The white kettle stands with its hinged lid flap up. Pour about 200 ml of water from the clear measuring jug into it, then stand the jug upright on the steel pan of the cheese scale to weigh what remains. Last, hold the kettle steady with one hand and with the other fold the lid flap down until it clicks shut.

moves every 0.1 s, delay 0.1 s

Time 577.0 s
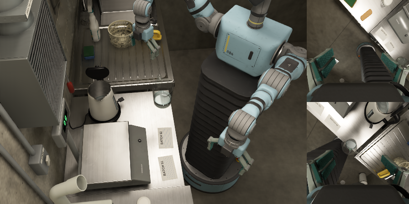C553 R486730498500600500423500563120e514655549 L561729361500600500423500563120e598683407

hold
R500500501500499500500
R498501502500496500500
R494503505499491499500
R489507509499484498500
R485511513498477498500
R482516517498472497500
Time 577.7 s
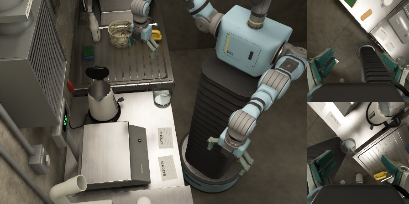C553 R484731500502600499415502553120e511658552 L561730361500600500423500563120e598683407

R480521521497467497500
R480528524497463496500
R482535526496460496500
R486542528496458495500
R491549529495456494500
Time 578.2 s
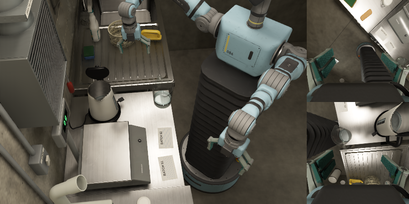C553 R474744511511599495401511495120e502680563 L561729361500600500423500563120e598683407

R497555528494456493500
R505558526493456491500
R513559523492458490500
R520558520491460489500
R525555515490463488500
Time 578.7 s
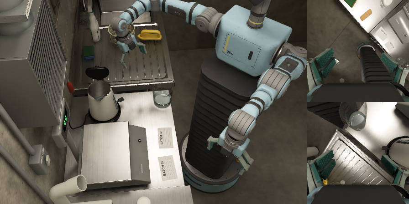C553 R474772524531595496437517425120e499712569 L561729361500600500423500563120e598683407

R529551510489465487500
R530544507490470488500
R528534504491476489500
R524526502492481491500
R519518501493486493500
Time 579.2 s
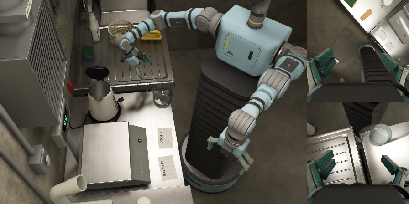C553 R487796529552585501491507401120e505739565 L561729361500600500423500563120e598683407

R511510500496492496500
R505504500
hold
hold
hold
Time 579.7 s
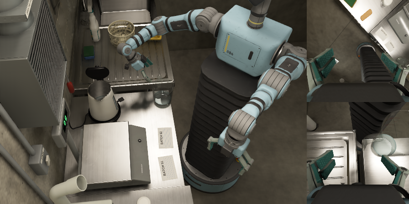C553 R493802530558582503505500400120e507744564 L561729361500600500423500563120e598683407

R501500500500500500460
R502500499500500501460
R504500497500500501460
R506500496
R509501495
R510501494500501500500
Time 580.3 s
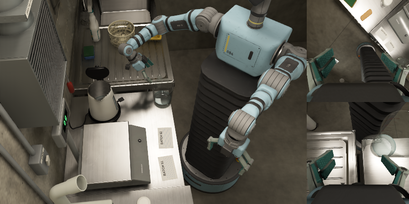C553 R494802529557582503505500400119e508744564 L561729361500600500423500563120e598683407

R511500494500501500460
R511500495500501500460
R512501495500501499465
R512503495
R512506496
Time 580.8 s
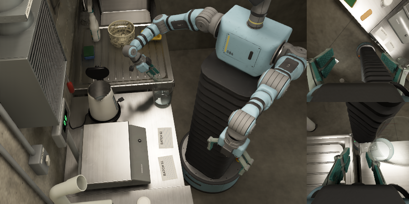C553 R500802526557582503503501400036e509744566 L561729361500600500423500563120e598683407

R513509497499501500500
R512512499
R511513500
R509511500
R506508500
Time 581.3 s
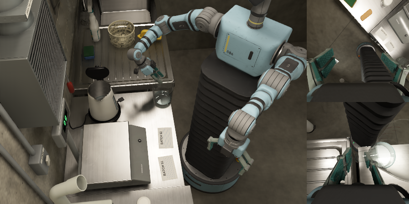C553 R506808524557582501502500400035e512747568 L561729361500600500423500563120e598683407

R504505500
R503504500
hold
hold
hold
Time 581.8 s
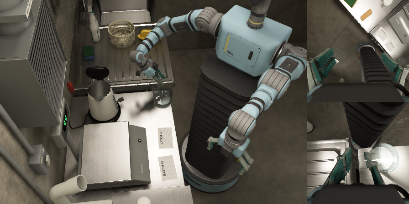C553 R508810524557582501502500400036e514749568 L561729361500600500423500563120e598683407

R500500500500500500464
hold
hold
hold
R500499500
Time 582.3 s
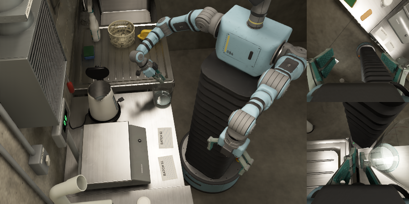C553 R508811524557582501503500400009e514749568 L561729361500600500423500563120e598683407

hold
R500499500
R500498500
R500495500
R500492500
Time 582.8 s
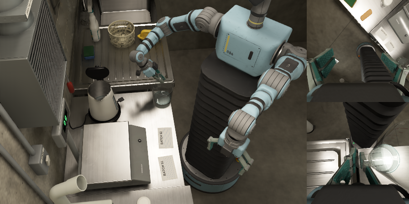C553 R508810525557582502503500400009e514749568 L561729361500600500423500563120e598683407

R500490500
R500489499
R500490499
R501492499
R500494500
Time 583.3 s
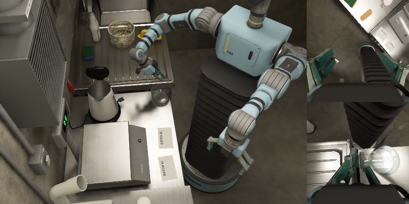C553 R508806525557582502502501400008e512745569 L561729361500600500423500563120e598683407

hold
hold
hold
R500498497498501500500
R499497495498503500500
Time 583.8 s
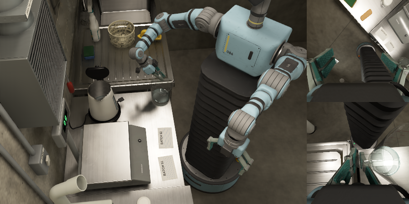C553 R508805525557582502502501400008e511743570 L561729361500600500423500563120e598683407

R498495491499506500500
R497494486499509500500
R496491480499512500500
R494489477499515500500
R493488474499517500500
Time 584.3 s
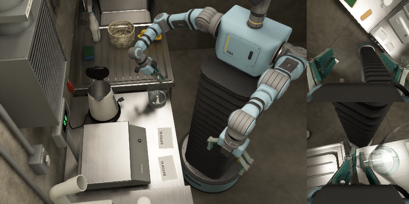C553 R506802518556582494487502401008e510744569 L561729361500600500423500563120e598683407

R493487471499518499500
R493486471499519499500
R493485471499519499500
R493485472499519499500
R493485471499519499500
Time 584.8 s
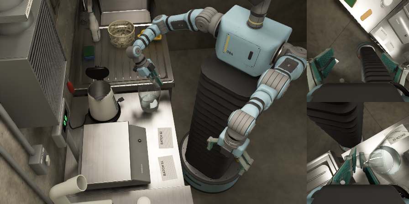C553 R502795504552582477455504411008e508744566 L561730361500600500423500563120e598683407

R493487473499519499500
R492486474500520499500
R492486475500519499500
R493486476499518499500
R493486477499519499500
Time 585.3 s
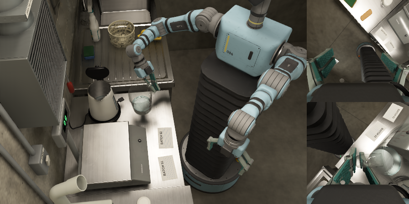C553 R498789490544582463427508432008e507745562 L561729361500600500423500563120e598683407

R492486478499519499500
R492486478499519499500
R492486480499518498500
R492485480499519498500
R491485480499519498500
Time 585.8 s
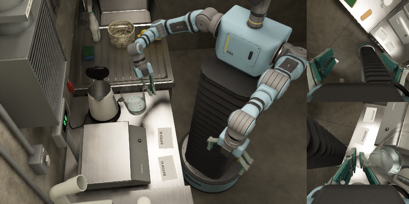C553 R494782479532581451409513461008e506746559 L561730361500600500423500563120e598683407

R491485480499519497500
R491485480499518497500
R492485480499518497500
R492485479498519496500
R492485479497518495500
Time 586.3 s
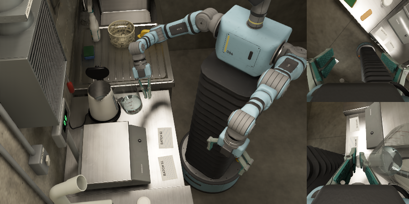C553 R490775469520580443402520494008e505749553 L561730361500600500423500563120e598683407

R491485480498518495500
R491484481498518495500
R492484481497518495500
R492484482497517495500
R491484483497517494500
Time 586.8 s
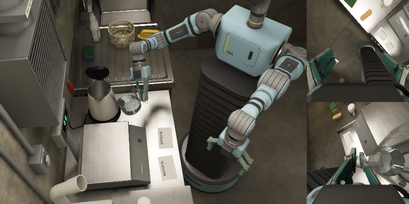C553 R485767459509576436409532525008e504753543 L561730361500600500423500563120e598683407

R491484484497517493500
R491484486496516493500
R490484489496514493500
R489484494496511492500
R489484498495508492500
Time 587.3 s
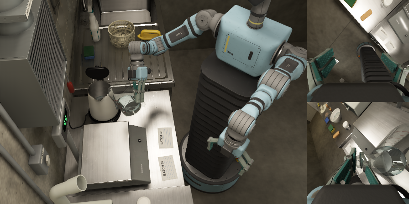C553 R479760451502572430425547547008e503754534 L561730361500600500423500563120e598683407

R488484502495506492500
R487485506495504492500
R487486509495502492500
R487486510495501493500
R487486510495501493500
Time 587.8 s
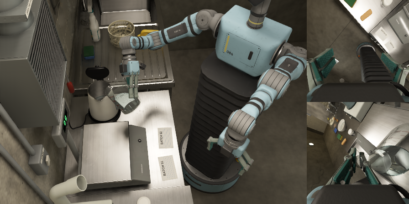C553 R473753453509563423439565546008e499748538 L561730361500600500423500563120e598683407

R488488510495501494500
R488489509496501494500
R489490508497500495500
R490491507497500496500
R493493506497501497500
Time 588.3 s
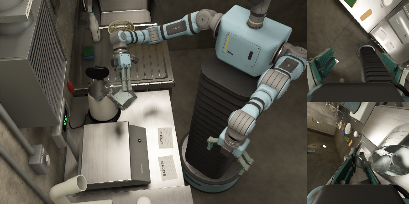C553 R466747458516555418448576540008e497743541 L561730361500600500423500563120e598683407

R495494505498501498500
R497496503499500499500
R499497502500500500500
hold
hold
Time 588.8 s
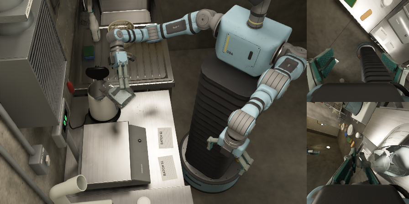C553 R463745459518552416451579538008e496741542 L561730361500600500423500563120e598683407

hold
R501499500501500500500
hold
hold
R501498501
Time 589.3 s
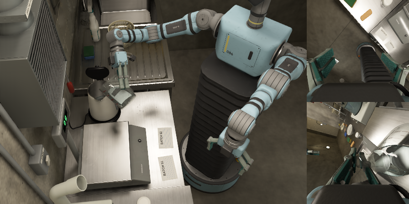C553 R463746459518552417452578539008e496741542 L561730361500600500423500563120e598683407

hold
hold
hold
R500498501500500500500
R499497501499500499500
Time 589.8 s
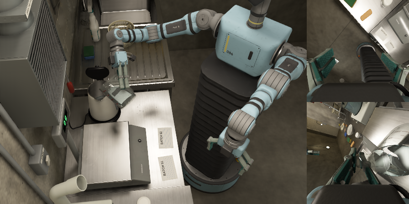C553 R463746459518552417452578539008e496741542 L561730361500600500423500563120e598683407

R499496502499500498500
R499495502499500498500
R498494503498500498500
R498494503498500497500
R497494504498500496500
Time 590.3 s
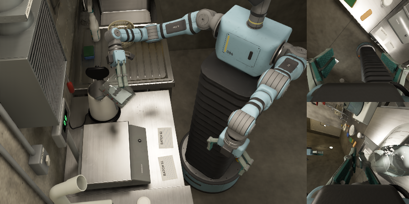C553 R462744460520548415455582536008e495740542 L561730361500600500423500563120e598683407

R497494504498500496500
R496494503497501497500
R496494503497501497500
R496495504498500496500
R496495504498500496500
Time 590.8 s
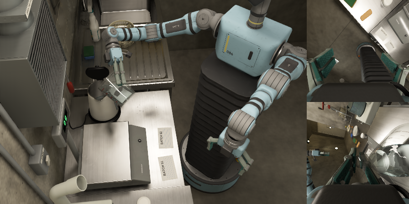C553 R460741462523543413462587532008e495739542 L561730361500600500423500563120e598683407

R497495503497500496500
R496495503497500496500
R496495504497500496500
R496495504498500497500
R496495504498501497500
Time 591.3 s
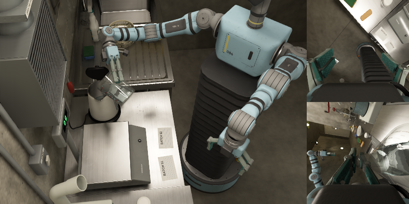C553 R457740464527536411469591527008e494738540 L561730361500600500423500563120e598683407

R496495504497501496500
R496496504497500496500
R496496503498500496500
R495496503498500496500
R496497503498500497500
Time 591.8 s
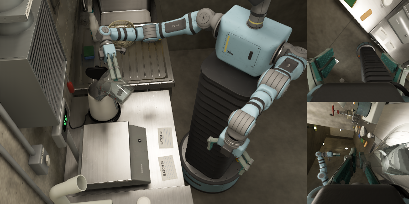C553 R455738465529529409476594523008e493736538 L561729361500600500423500563120e598683407

R497497503498500498500
R498497502
R499497502499500499500
R500498501
hold
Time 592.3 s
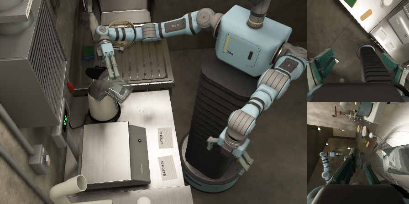C553 R453737467530526408479596520008e492735536 L561730361500600500423500563120e598683407

R501499500500500499500
hold
hold
hold
hold
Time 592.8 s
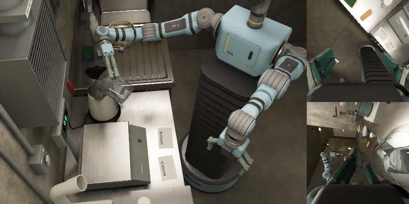C553 R453737467531525408480596520008e492735536 L561730361500600500423500563120e598683407

hold
hold
hold
R501499500
R502500499500500501500
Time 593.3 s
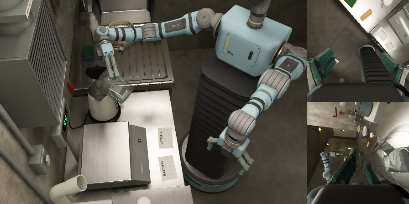C553 R453737467531525408480596520008e492735536 L561730361500600500423500563120e598683407

R503501498501500502500
R505501497502500503500
R508502496504500506500
R510505495505500508500
R512506494506500509500
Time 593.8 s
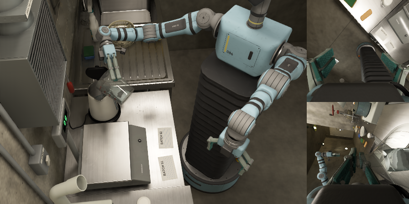C553 R455738465528532409473593524008e493736538 L561730361500600500423500563120e598683407

R514508492506500510500
R515510491507500511500
R516511491508499511500
R518513490509499512500
R519514488509499513500
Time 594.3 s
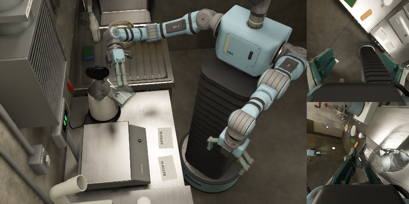C553 R462744460520548415456582536008e495740542 L561729361500600500423500563120e598683407

R522516486509499514500
R523517485510499514500
R524518485510499514500
R523517486509499513500
R519514488507499510500
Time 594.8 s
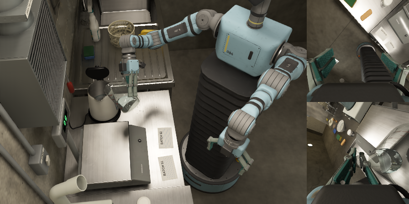C553 R474753453505566425437560549008e499747538 L561729361500600500423500563120e598683407

R514511491506500508500
R509507495504500505500
R506504497502499504500
R503502499501499502500
hold
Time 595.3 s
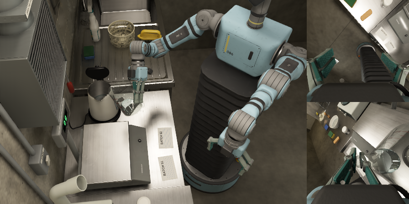C553 R479758449497572431430548553008e503755530 L561730361500600500423500563120e598683407

hold
hold
hold
R499500499501500502500
R498502496502499504500
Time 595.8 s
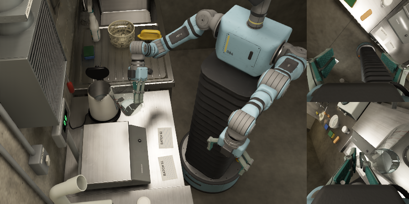C553 R479758449497572431430548553008e503755530 L561730361500600500423500563120e598683407

R494505492503499506500
R490507488503498508500
R486511482504498511500
R484514476506497513500
R484516470508496514500
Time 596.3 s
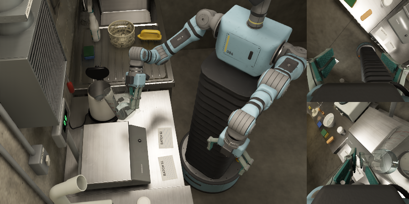C553 R474763442490575435423535553008e506757520 L561729361500600500423500563120e598683407

R484517465508495514500
R486518462508495513500
R487519459507495513500
R490518459506495512500
R493516462505495511500
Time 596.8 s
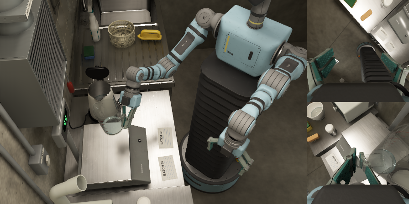C553 R466773423479580444412510547008e513756496 L561730361500600500423500563120e598683407

R497514469504496509500
R499513476503497507500
R500512483502498504500
R501511490501498503500
R500508496
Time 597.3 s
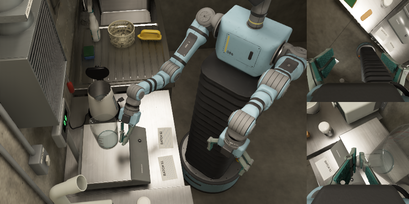C553 R464781409474581447409498541008e518750484 L561730361500600500423500563120e598683407

R500508499
R500506501
R501504501
R501503501
hold
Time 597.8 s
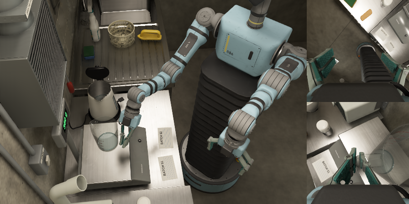C553 R464785408473580446409496541008e519750484 L561729361500600500423500563120e598683407

R500503500
hold
hold
hold
R499500500500500500500
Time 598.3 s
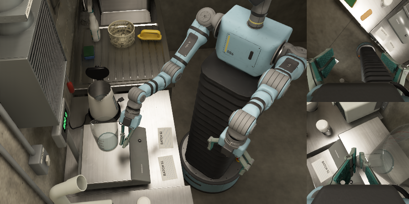C553 R464785408472580447409496541008e519750483 L561729361500600500423500563120e598683407

hold
hold
hold
R500499500
hold
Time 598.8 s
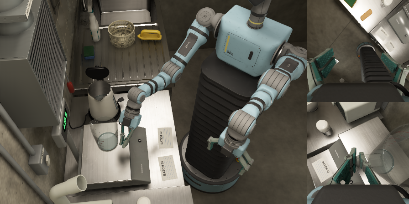C553 R464785408473580447409496541008e519750483 L561729361500600500423500563120e598683407

hold
hold
hold
R500500500500500500528
hold
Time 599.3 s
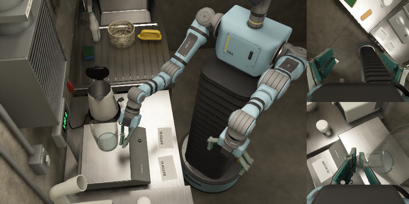C553 R464785408473580447409496541008e519750483 L561729361500600500423500563120e598683407

hold
hold
hold
hold
R501499501
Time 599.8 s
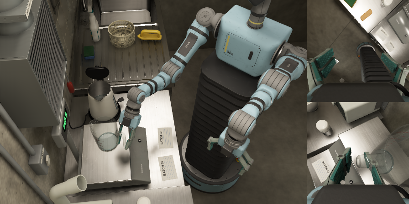C553 R464785408473580447409496541036e519750483 L561729361500600500423500563120e598683407

R502499503
R503495506
R505488509
R506482512500500499500
R506479512
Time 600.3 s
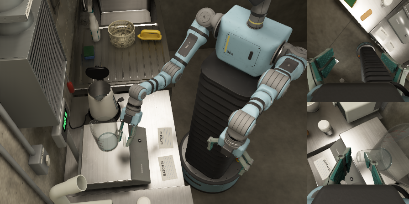C553 R465781411473580446409496541036e519752485 L561730361500600500423500563120e598683407

R505481511
R503486507
R502491504
hold
hold
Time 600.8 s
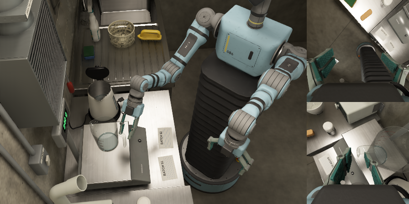C553 R467774415473580446409497541036e519753487 L561729361500600500423500563120e598683407

hold
R500502505499502500512
R500504512499504501500
R499507523498507502500
R498511533497510502500
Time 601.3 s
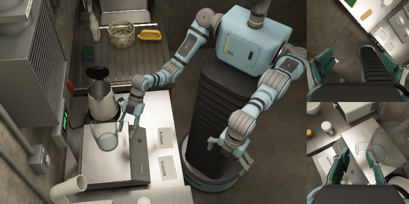C553 R467775418471579447410497544048e519756489 L561730361500600500423500563120e598683407

R495513544496513503500
R493514551495515504500
R492513553495515505500
R491513555495516505500
R491512555496516505500
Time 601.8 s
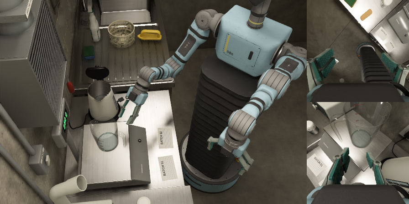C553 R465781442453572449424496565048e523769510 L561730361500600500423500563120e598683407

R492511555496516505500
R493510555496516505500
R493509555496515505500
R492509555497515505500
R491509555497515505500
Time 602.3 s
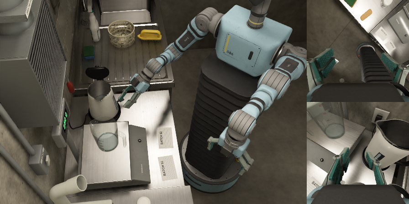C553 R461786470434563459444497583048e525771541 L561730361500600500423500563120e598683407

R490508554498515505500
R488508554498515505500
R485507551498515505500
R482506549498514505500
R480505543498513505500
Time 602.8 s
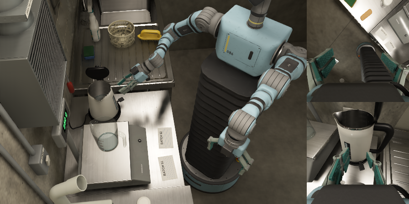C553 R455790497421555474467498594048e523758566 L561729361500600500423500563120e598683407

R479504535498511505500
R482502525498508504500
R488500515499505502500
R494499507
R498500503
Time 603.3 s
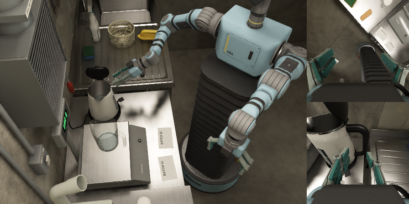C553 R446791511415550483480500598048e520749574 L561729361500600500423500563120e598683407

hold
hold
R495500501
R490500502500501500500
R481501505
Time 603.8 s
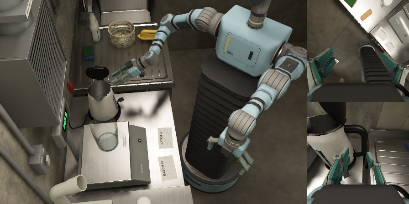C553 R445792511415550484481500598048e520749574 L561729361500600500423500563120e598683407

R474501506500502500500
R470502507
R471504506500502500500
R475506503
R481507499
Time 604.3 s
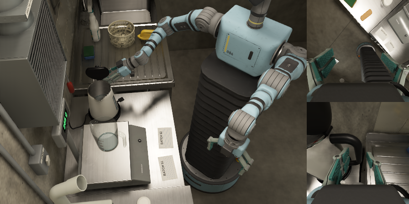C553 R431793514415550486484500599048e516750569 L561729361500600500423500563120e598683407

R487507498
R491506498
R495503499
R497502499
hold
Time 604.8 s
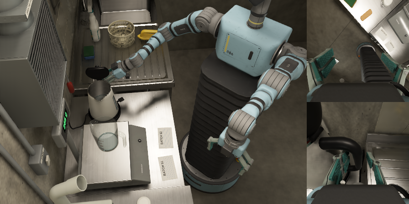C553 R425796513415550486484500599048e516755563 L561729361500600500423500563120e598683407

hold
hold
R501500501500500500460
R500500501500500500460
R500499500500500500460
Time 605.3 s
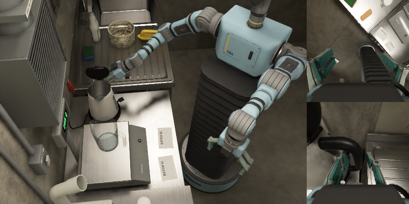C553 R425796513415550486484500599039e516755563 L561729361500600500423500563120e598683407

R500499500500500500469
hold
hold
R501499499
hold
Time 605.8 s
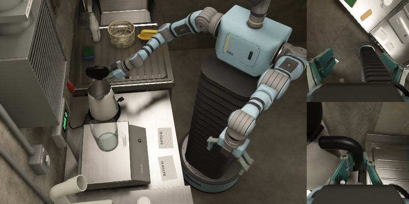C553 R425797513414550488484497599022e516755562 L561730361500600500423500563120e598683407

hold
hold
R501499499495500500500
R501498499493500499500
R501498499492500499500
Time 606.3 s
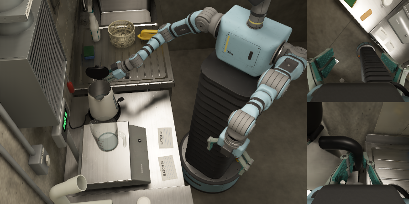C553 R425797514414550488484497599022e516756562 L561730361500600500423500563120e598683407

R501497498490499499500
R501495497490499499500
R502494498490500500500
R503492498489500500500
R503492498488500500500
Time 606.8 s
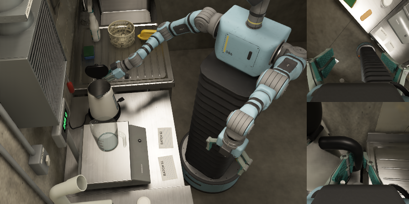C553 R424797513415550483484505599022e516754564 L560730361501600500423500563120e598683407

R503491498488500500500
R503490499489500500500
R503488499491500499500
R503486499492500499500
R503481499
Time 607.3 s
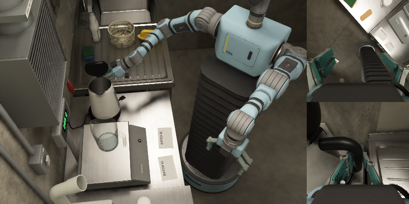C553 R424795513416549479483513598023e515751567 L560730361500600500423500563120e598683407

R504481499
R504483499
R503487499
R502490498
R502493498
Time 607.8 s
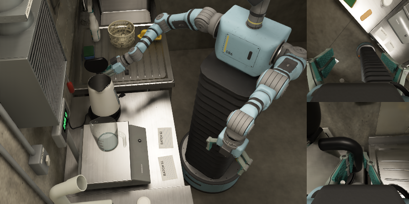C553 R425789514416549479483513598023e512744570 L560730361500600500423500563120e598683407

R502494498
R502495499491500500500
R502495499490501499500
R503495499491501499500
hold
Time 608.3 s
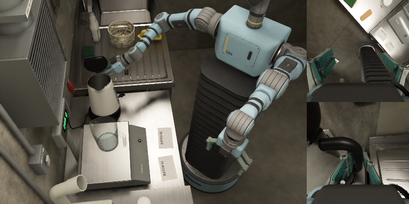C553 R424789514416549477484517597024e512743570 L560730361500600500423500563120e598683407

R503495498492500500500
hold
hold
R503495499494500499500
hold
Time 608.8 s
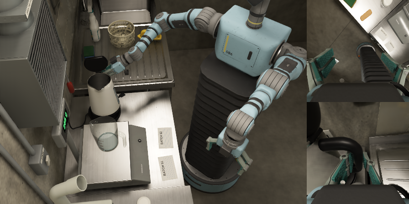C553 R425789514415548477484518597024e512743571 L560730361500600500423500563120e598683407

R503493497
R503491496493500500500
R505488493493499500500
R507484490494498500500
R509479486495497500500
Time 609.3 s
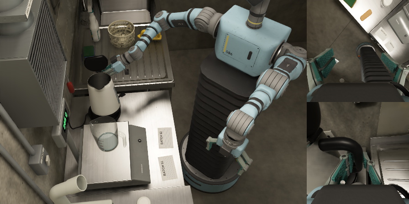C553 R425787512416548476483518597024e511742571 L560730361500600500423500563120e598683407

R511475481494496500500
R515473476494495500500
R520471471495493500500
R525471467495491500500
R528472464495490500500
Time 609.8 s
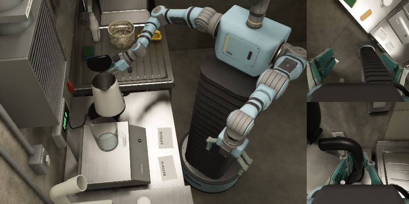C553 R432775502418549470474514596024e508734572 L560730361501600500423500563120e598683407

R531476463495489500500
R532479462495488500500
R532483461495487499500
R531488461494487499500
R531491459494486500500
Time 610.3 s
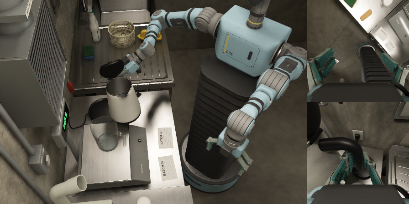C553 R447767485425550457455509589024e507738569 L560730361500600500423500563120e598683407

R529495457493485499500
R528497455493485499500
R527500454493485498500
R526502453493485498500
R525504453493485498500
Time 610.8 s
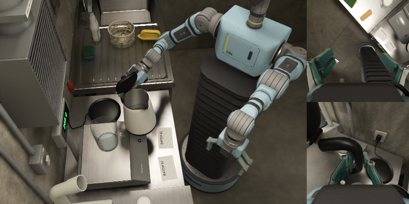C553 R460768463436548440434506575024e516761553 L560730361500600500423500563120e598683407

R524505453494486498500
R523506452494486497500
R523506451494486496500
R522505453494486496500
R522505453495486496500 L503499502500500500460
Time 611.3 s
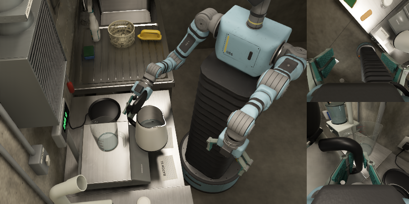C553 R470774438451546426418503557024e527774529 L560730361500600500423500563120e598683407

R522504453495487495500 L503499502500500500460
R522503453495488495500 L502498502500500500460
R522503454495488494500 L502499502500500500460
R523503453495489494500 L503499502500500501460
R522502454495491494500 L503498502500500501460
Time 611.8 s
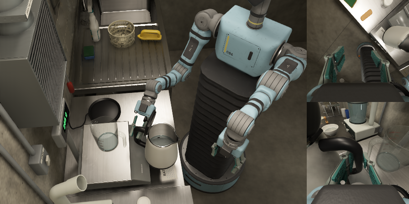C553 R479779413467545417407501537024e534774507 L560730360501600500423500563064e598684407

R523502455496492494500 L503498502500500500460
R525501455496494494500 L502498502500500500460
R527500457497495493500 L502499503500500500470
R528499460497496493500
R528497466
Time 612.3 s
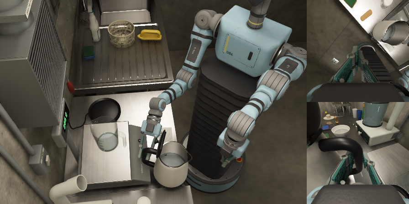C553 R489783389475544414404500527024e538767489 L560730360500600500423500563000e598683407

R527495472497498494500
R526494477
R522493483
R517492488497499494500
R512493493
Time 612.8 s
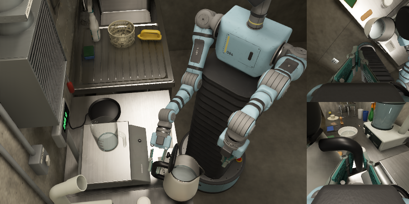C553 R499784376477544413403499526024e544761479 L561730360500600500423500563000e598683407

R508493497
R505493500
hold
R503495502499499493500
R503495502501500492500
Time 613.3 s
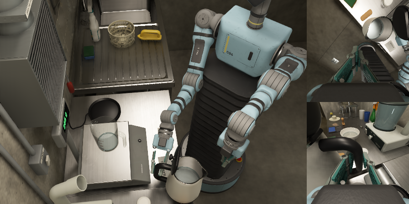C553 R501784374477543413403499525024e545760477 L561730360500600500423500563000e598683407

R502495503501500492500
R502495503500500493500
R502495503499500493500
hold
hold
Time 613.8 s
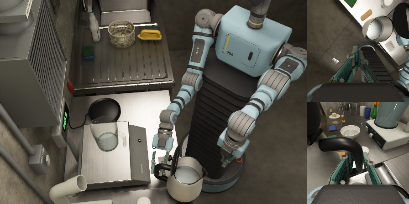C553 R501784374479547414403502524024e544759476 L561730360500600500423500563000e598683407

hold
R502495503498500493500
R503494503
R503493504499500494500
hold
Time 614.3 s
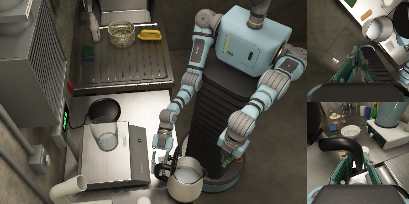C553 R502784374480548414403503524024e543759476 L561730360500600500423500563000e598683407

hold
hold
R501497503
R501499503497500494500
R501503503497499494500
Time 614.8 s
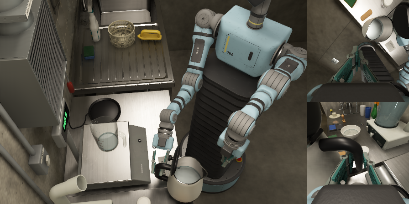C553 R502784374480548415403502524024e544759476 L561730360500600500423500563000e598683407

R500507503
R499508503498499495500
R500508503
R501506503498499494500
R502504503
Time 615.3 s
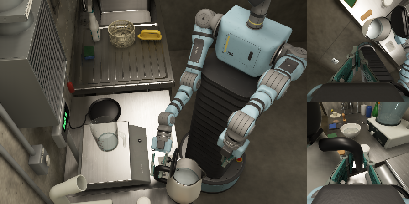C553 R501790374481546413403503522024e542759477 L560730360500600500423500563000e598683407

R502502503499500495500
R502501503499500495500
R502499503
R502499503500500496500
hold
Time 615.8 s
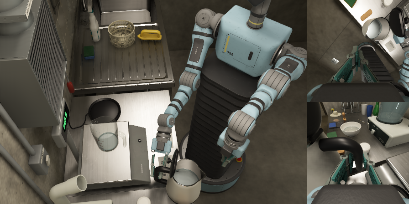C553 R501792375482546413402502522024e541758477 L561730361500600500423500563000e598683407

hold
hold
hold
L498499499499500502500
L490499496498500505500
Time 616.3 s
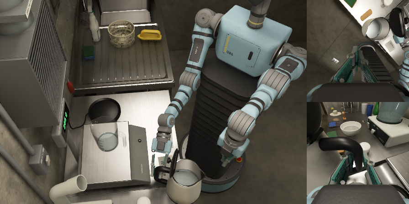C553 R501793375482546413402502522023e541758477 L561730361500600500423500563000e598683407

L480498492496500510500
L471497488494500515500e497524495
L465494487492501519500
R501497501 L463492488491502521500
L466490492491502522500
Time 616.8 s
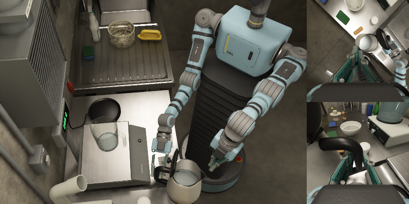C553 R501793375482547413402502522023e541758477 L547728355477597491424488565000e596692405

L472488497492502521500
L478488501493503519500
L485490503494503514500
L492493503496502509500
hold
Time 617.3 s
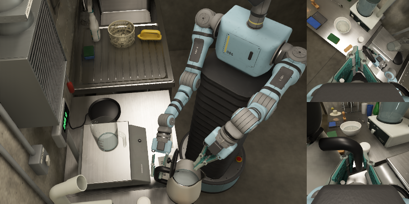C553 R501793375482547413402502522023e541758477 L535723354449584481433475570000e596709403

L500499502500500501500
hold
hold
hold
hold
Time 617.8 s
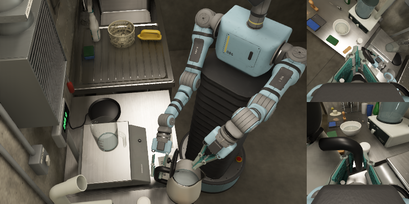C553 R501793375482547413402502522023e541758477 L535723354448583481433474570000e596711403

L502498502
L503497503
hold
hold
hold
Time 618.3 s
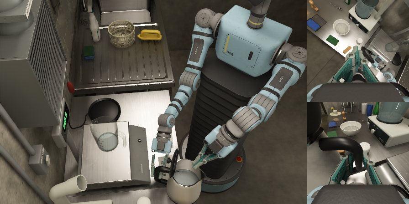C553 R501793375482547413402502522023e541758477 L535723354448583480433474570000e596711403

L498500503
L486505508502499501500
L463516520506497503500
L441528535509495504500
L431536547510494504500
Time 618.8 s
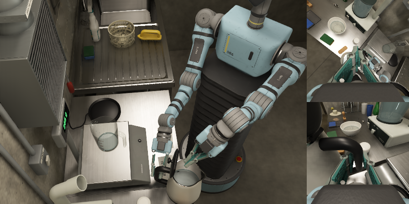C553 R501792375481547414402501522023e541758477 L525727359446583484432469567000e593710406

L440533549508495504500
L462522537505497503500
L484510519
L498501505
L502498501
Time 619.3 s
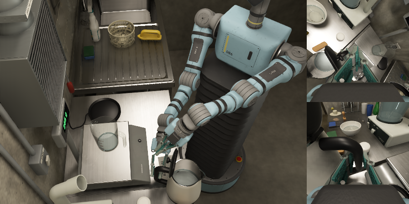C553 R501793375482547413402502522023e541758477 L503740376445583489429460559000e583708417

hold
L500499502
L500502502
L502506502
L505514501500500501500
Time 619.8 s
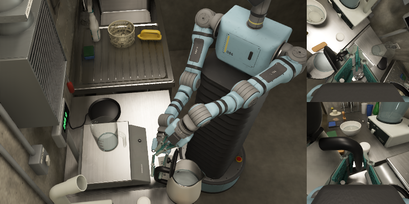C553 R501793375481547414402501522023e541758477 L503741376444582489430460559000e583709417

L507520500
L509523500
L511521500
L515515499
L518507497
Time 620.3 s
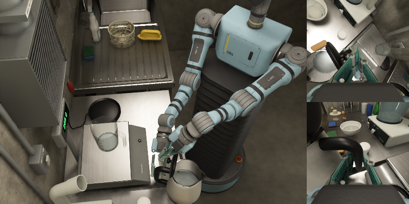C553 R501793375481547414402501522023e541758477 L507751375443582490430459559000e584723417

L523501496
L527498495
L529498494
L530500493
L528504494
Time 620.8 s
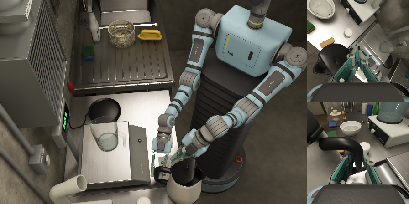C553 R501793375481547414402501522023e541758477 L520752372443581489430459559000e589734416

L527508495
L524511496
L521512496
L517511497
L514509498
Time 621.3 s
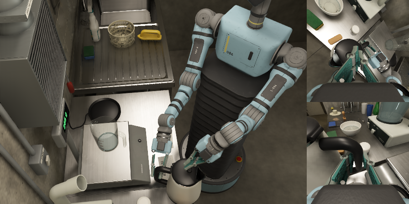C553 R501793375481547414402501522023e541758477 L532757369443581489430459559000e597743413

L510506500
L507503500
hold
hold
L501499502
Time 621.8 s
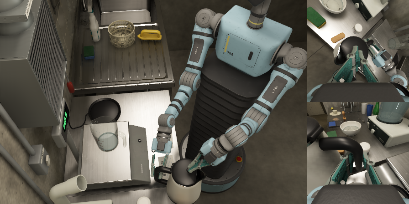C553 R501793375481547414402501522023e541758477 L536760368443582490430459559000e601746413

hold
hold
L501500501
L501501501
L501502502
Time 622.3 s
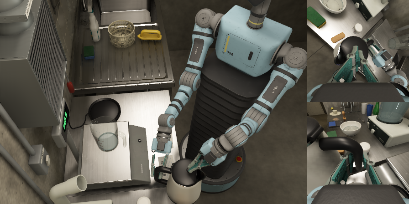C553 R501793375481547414402501522023e541758477 L536760368443582490430459559000e601746413

L501502502
L501502502
L501502502
L501502502
L501502502
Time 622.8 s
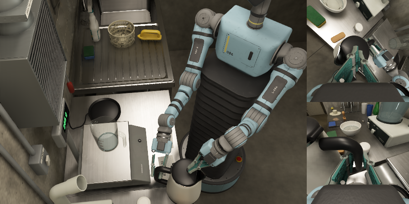C553 R501793375481547414402501522023e541758477 L535762368443582490430459559000e601747413

L501502502
L501502502
L501502501
L501503501
L500504501
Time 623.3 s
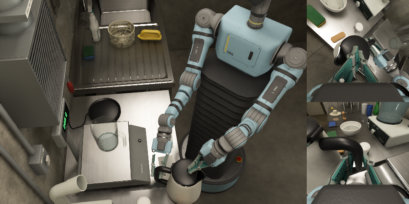C553 R501793375481547414402501522023e541758477 L536763368443582489430459559000e601748413

L500504501
L500505501
L499505501
L499506501
L499506501
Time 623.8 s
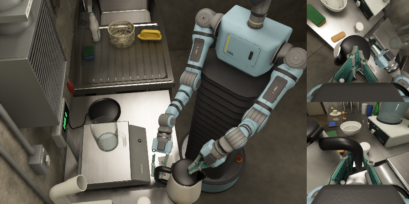C553 R501793375481546413402500522023e541758477 L536764368443582489430459559000e602748414

L499507501
R500497501499500494500 L500500501
L499499500
hold
R501497502
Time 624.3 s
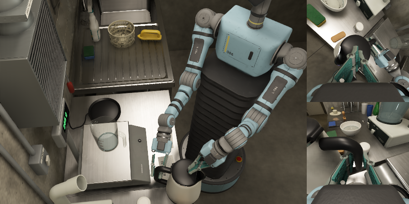C553 R501793375481547414402501521023e541758477 L536764368443582490430459559000e602748414

hold
hold
L499496501
L499490501
L499483501
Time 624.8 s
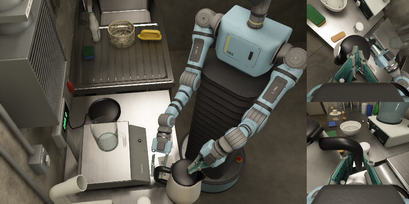C553 R501793375481547414402500521023e541758477 L536763368443582490430459559000e601748413

L501479502
L501479502
L502482502
L501488501
hold
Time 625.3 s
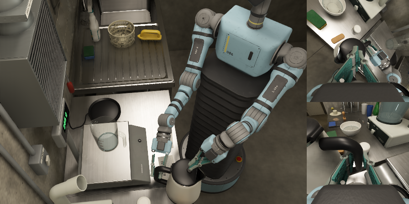C553 R501793375481546413402501521023e541759477 L536754368443582489430459559000e599743411

hold
hold
R501496502 L503496499499500500500
R502495502499500494500 L506493495498499500500
R502493502499501493500 L510488488497497500500
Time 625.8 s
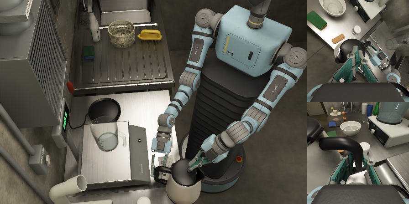C553 R501793375482546413402501521023e541759477 L536753367444582489430460559000e599742411

R503490503498501492500 L514483482495496501540
R503486503497500491500 L519479477494495501540
R503484504 L522475475493494501540
R502482503497500493500 L523473475493494501540
R502483503 L523473477494494501540
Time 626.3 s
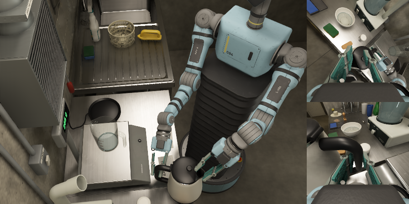C553 R501789375483547414402504522023e542759478 L544744355444580477426464556040e603738405

R502483502 L522474479494494501540
R502484503 L519478483495495501540
R502487502 L514484489496496500532
R502490502 L509489494497497500500
L505494499
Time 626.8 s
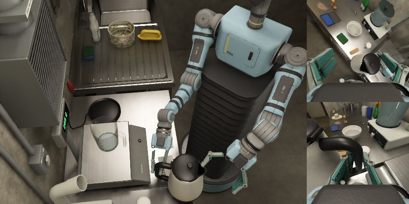C553 R501784375483547413402505522023e542759477 L553733345446577466421467553120e608732400

R501494503
hold
hold
hold
hold
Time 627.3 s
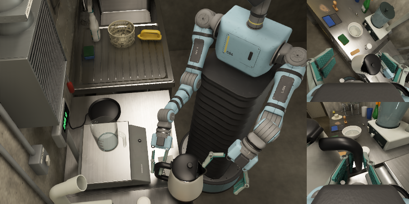C553 R501784375483547413402505522023e542759477 L553733345446577465421468552120e608732399

L502498504
hold
hold
hold
R500495505
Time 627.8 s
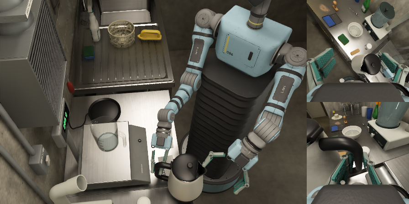C553 R501784375483547413402505522023e542759477 L553733345446577465421468552120e608732399

R498496508
R494496512
R490497516
R486497522
R483497528
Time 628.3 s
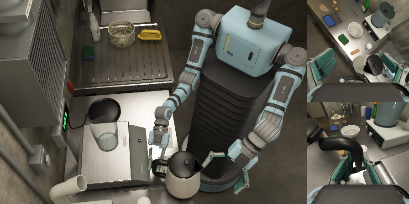C553 R498784379483547413402505521023e541761480 L553733345446577465421468552120e608732399

R480495533497501495500
R479494538
R480492542498502496500
R481491545499503496500
R483490546499504496500
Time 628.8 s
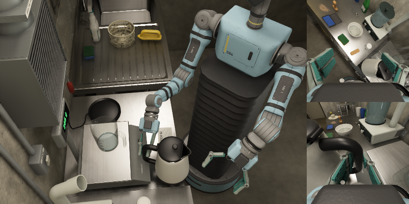C553 R487783398481545413403505523023e535768492 L553733345446577465421468552120e608732399

R484489547499506496500
R485488547500508496500
R485487547500510496500
R484487547499511496500
R484487547499512496500
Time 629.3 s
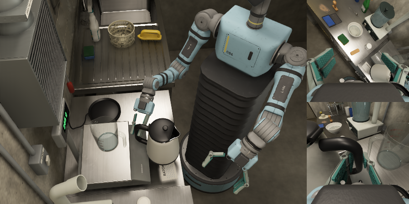C553 R478779421470546417406503535024e531774512 L553733345446577465421468552120e608732399

R482486548499513496500
R482485546498513497500
R481484547498513497500
R482483545498513496500
R481481544498513496500
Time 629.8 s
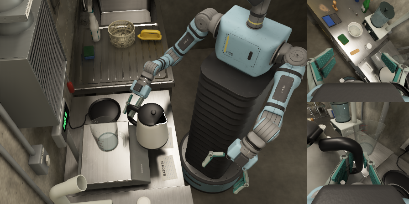C553 R468773445453547425416503554024e524772533 L553733345446577465421468552120e608732399

R481481543499513497500
R480481540499514497500
R478480539499515497500
R476479537498515497500
R474480536499515497500
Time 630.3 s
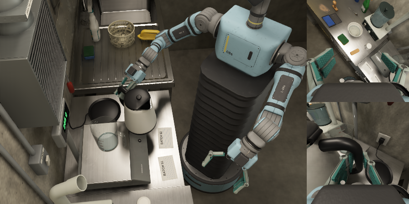C553 R456765466438549439431502573025e513758553 L553733345446577465421468552120e608732399

R472483535498516498500
R471486535498517498500
R470490534497517498500
R469493534497517499500
R470501533496516500500
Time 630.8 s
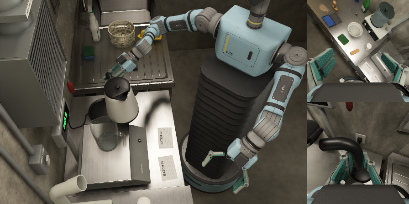C553 R441761484424551460453501588024e505743562 L553733345446577465421468552120e608732399

R472507533496516500500
R477514532496514500500
R481519532495513500500
R485523532495512500500
R490523530496510501500
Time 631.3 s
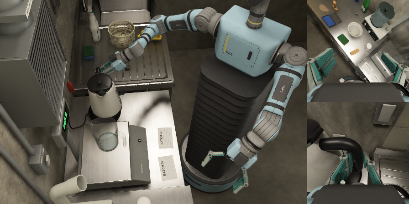C553 R427770500416551479476500597024e506743564 L553733345446577465421468552120e608732399

R494522527496508501500
R498519523496506501500
R501513518496504500500
R502509513495503500500
R502504509
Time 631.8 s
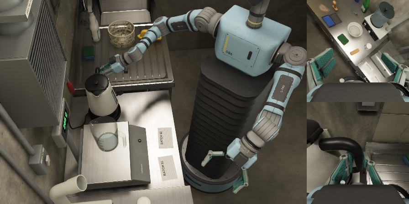C553 R424783512414550489486498599024e510747566 L553733346446577465421468552120e608732399

R503501505
R503497502495501501500
hold
hold
R503495499493500500500
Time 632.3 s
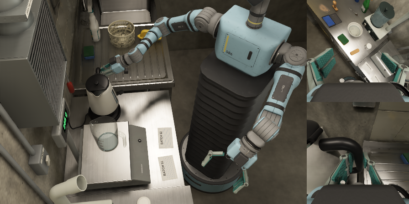C553 R424785514413549492488496599024e512748566 L553733345446577465421468552120e608732399

hold
hold
R503496498
R504498498493501500500
R504502498492502501500
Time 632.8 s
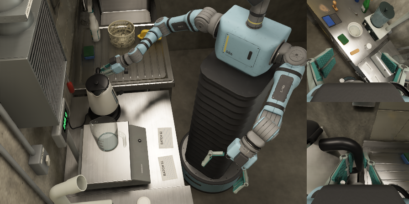C553 R424785514413549491488497599024e512748566 L553733346446577465421468552120e608732399

R505506497491502502500
R505509497492502502500
R506510497492502501500
R505509497492502501500
R505507498
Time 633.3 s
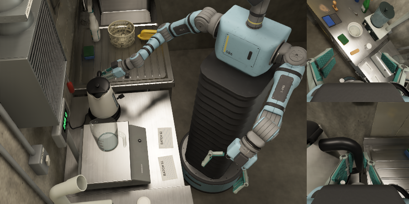C553 R425792513412546492492501600024e516755563 L553733345446577465421468552120e608732399

R504505499493501500500
R504504499494500499500
R503501500495500499500
R503500501496500500500
R502499500
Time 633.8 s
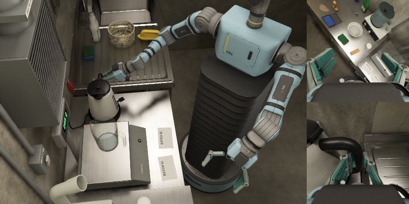C553 R425796513411546492493502600024e518758560 L553732346446577465421468552120e608732399

R502499500496501499500
R501499500496501498500
hold
hold
hold
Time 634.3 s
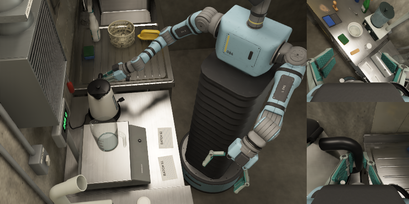C553 R425796514411545493493502600023e518759560 L553732346446577465421468552120e608732399

R502496500498500496500
hold
R501496499496500498500
hold
hold
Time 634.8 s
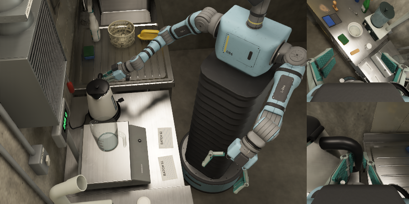C553 R425796514413549494493500600022e517758560 L553733345446577465421468552120e608732399

hold
R503495500498500496500
hold
hold
hold
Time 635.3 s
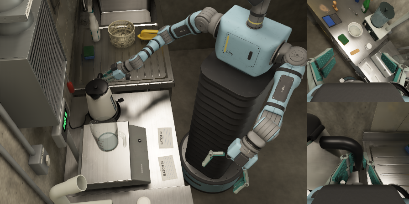C553 R425796514415552495493498600022e516757560 L553733345446577465421468552120e608732399

hold
R501499500497500504528
hold
hold
hold
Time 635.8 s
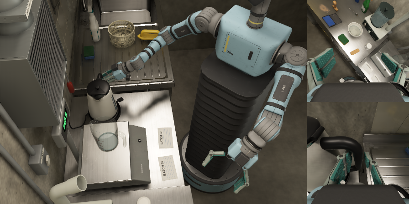C553 R425796514413548494492499600043e517758560 L554732346446577465421468552120e608732399

hold
hold
R500501500
hold
hold
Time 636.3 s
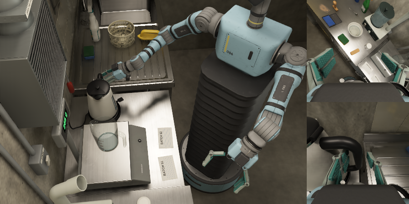C553 R425796514413549493492500600050e517758560 L553732346446577465421468552120e608732399

hold
hold
hold
R499501499
R499501499
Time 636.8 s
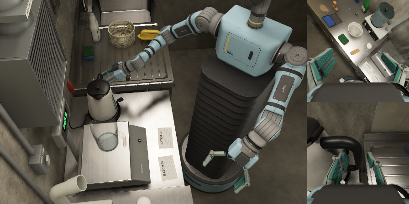C553 R426796514413549493493500600050e517758560 L554732346446577465421468552120e608732399

R499501499
hold
hold
R503501500499501502500
R506502500498501503500
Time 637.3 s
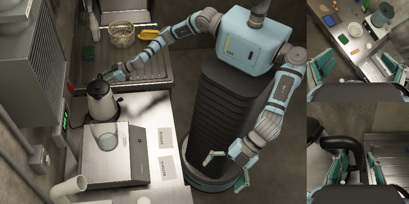C553 R425796513413548493493500600050e517758559 L554732345446577465421468552120e608732399

R511501501498500503500
R515499502
R521499503
R526498502
R530496502
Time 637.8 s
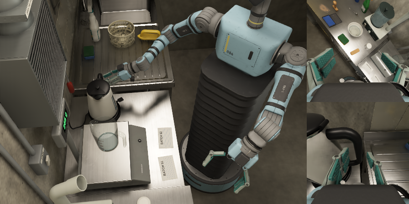C553 R433797514411545493493502600050e521759564 L554732346446577465421468552120e608732399

R533494503
R533493503
R532493503
R523494502
R514496501
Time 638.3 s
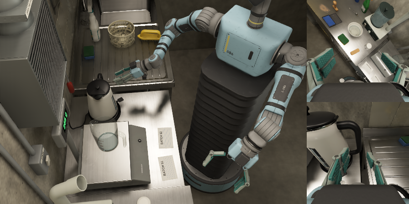C553 R450794515411545492493502600050e526755572 L554732346446577465421468552120e608732399

hold
R502500500
hold
hold
hold
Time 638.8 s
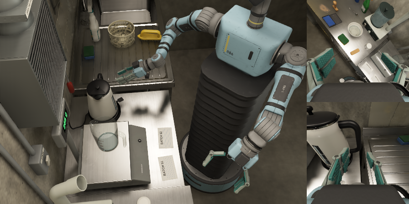C553 R452793515411545493493502600050e527755574 L554732345446577465421468552120e608732399

hold
hold
hold
hold
hold
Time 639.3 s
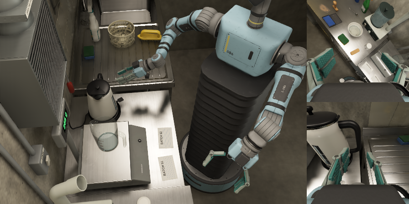C553 R452793515411545493493502600050e527755574 L554732346446577465421468552120e608732399

hold
hold
hold
hold
hold
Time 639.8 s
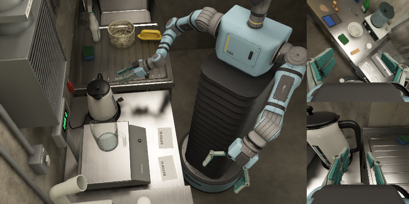C553 R452793515411545493493502600050e527755574 L554732346446577465421468552120e608732399

hold
hold
hold
hold
hold
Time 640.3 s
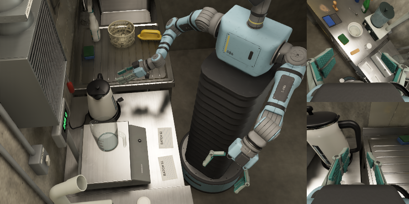C553 R452793515411545493493502600050e527755574 L554732346446577465421468552120e608732399

done
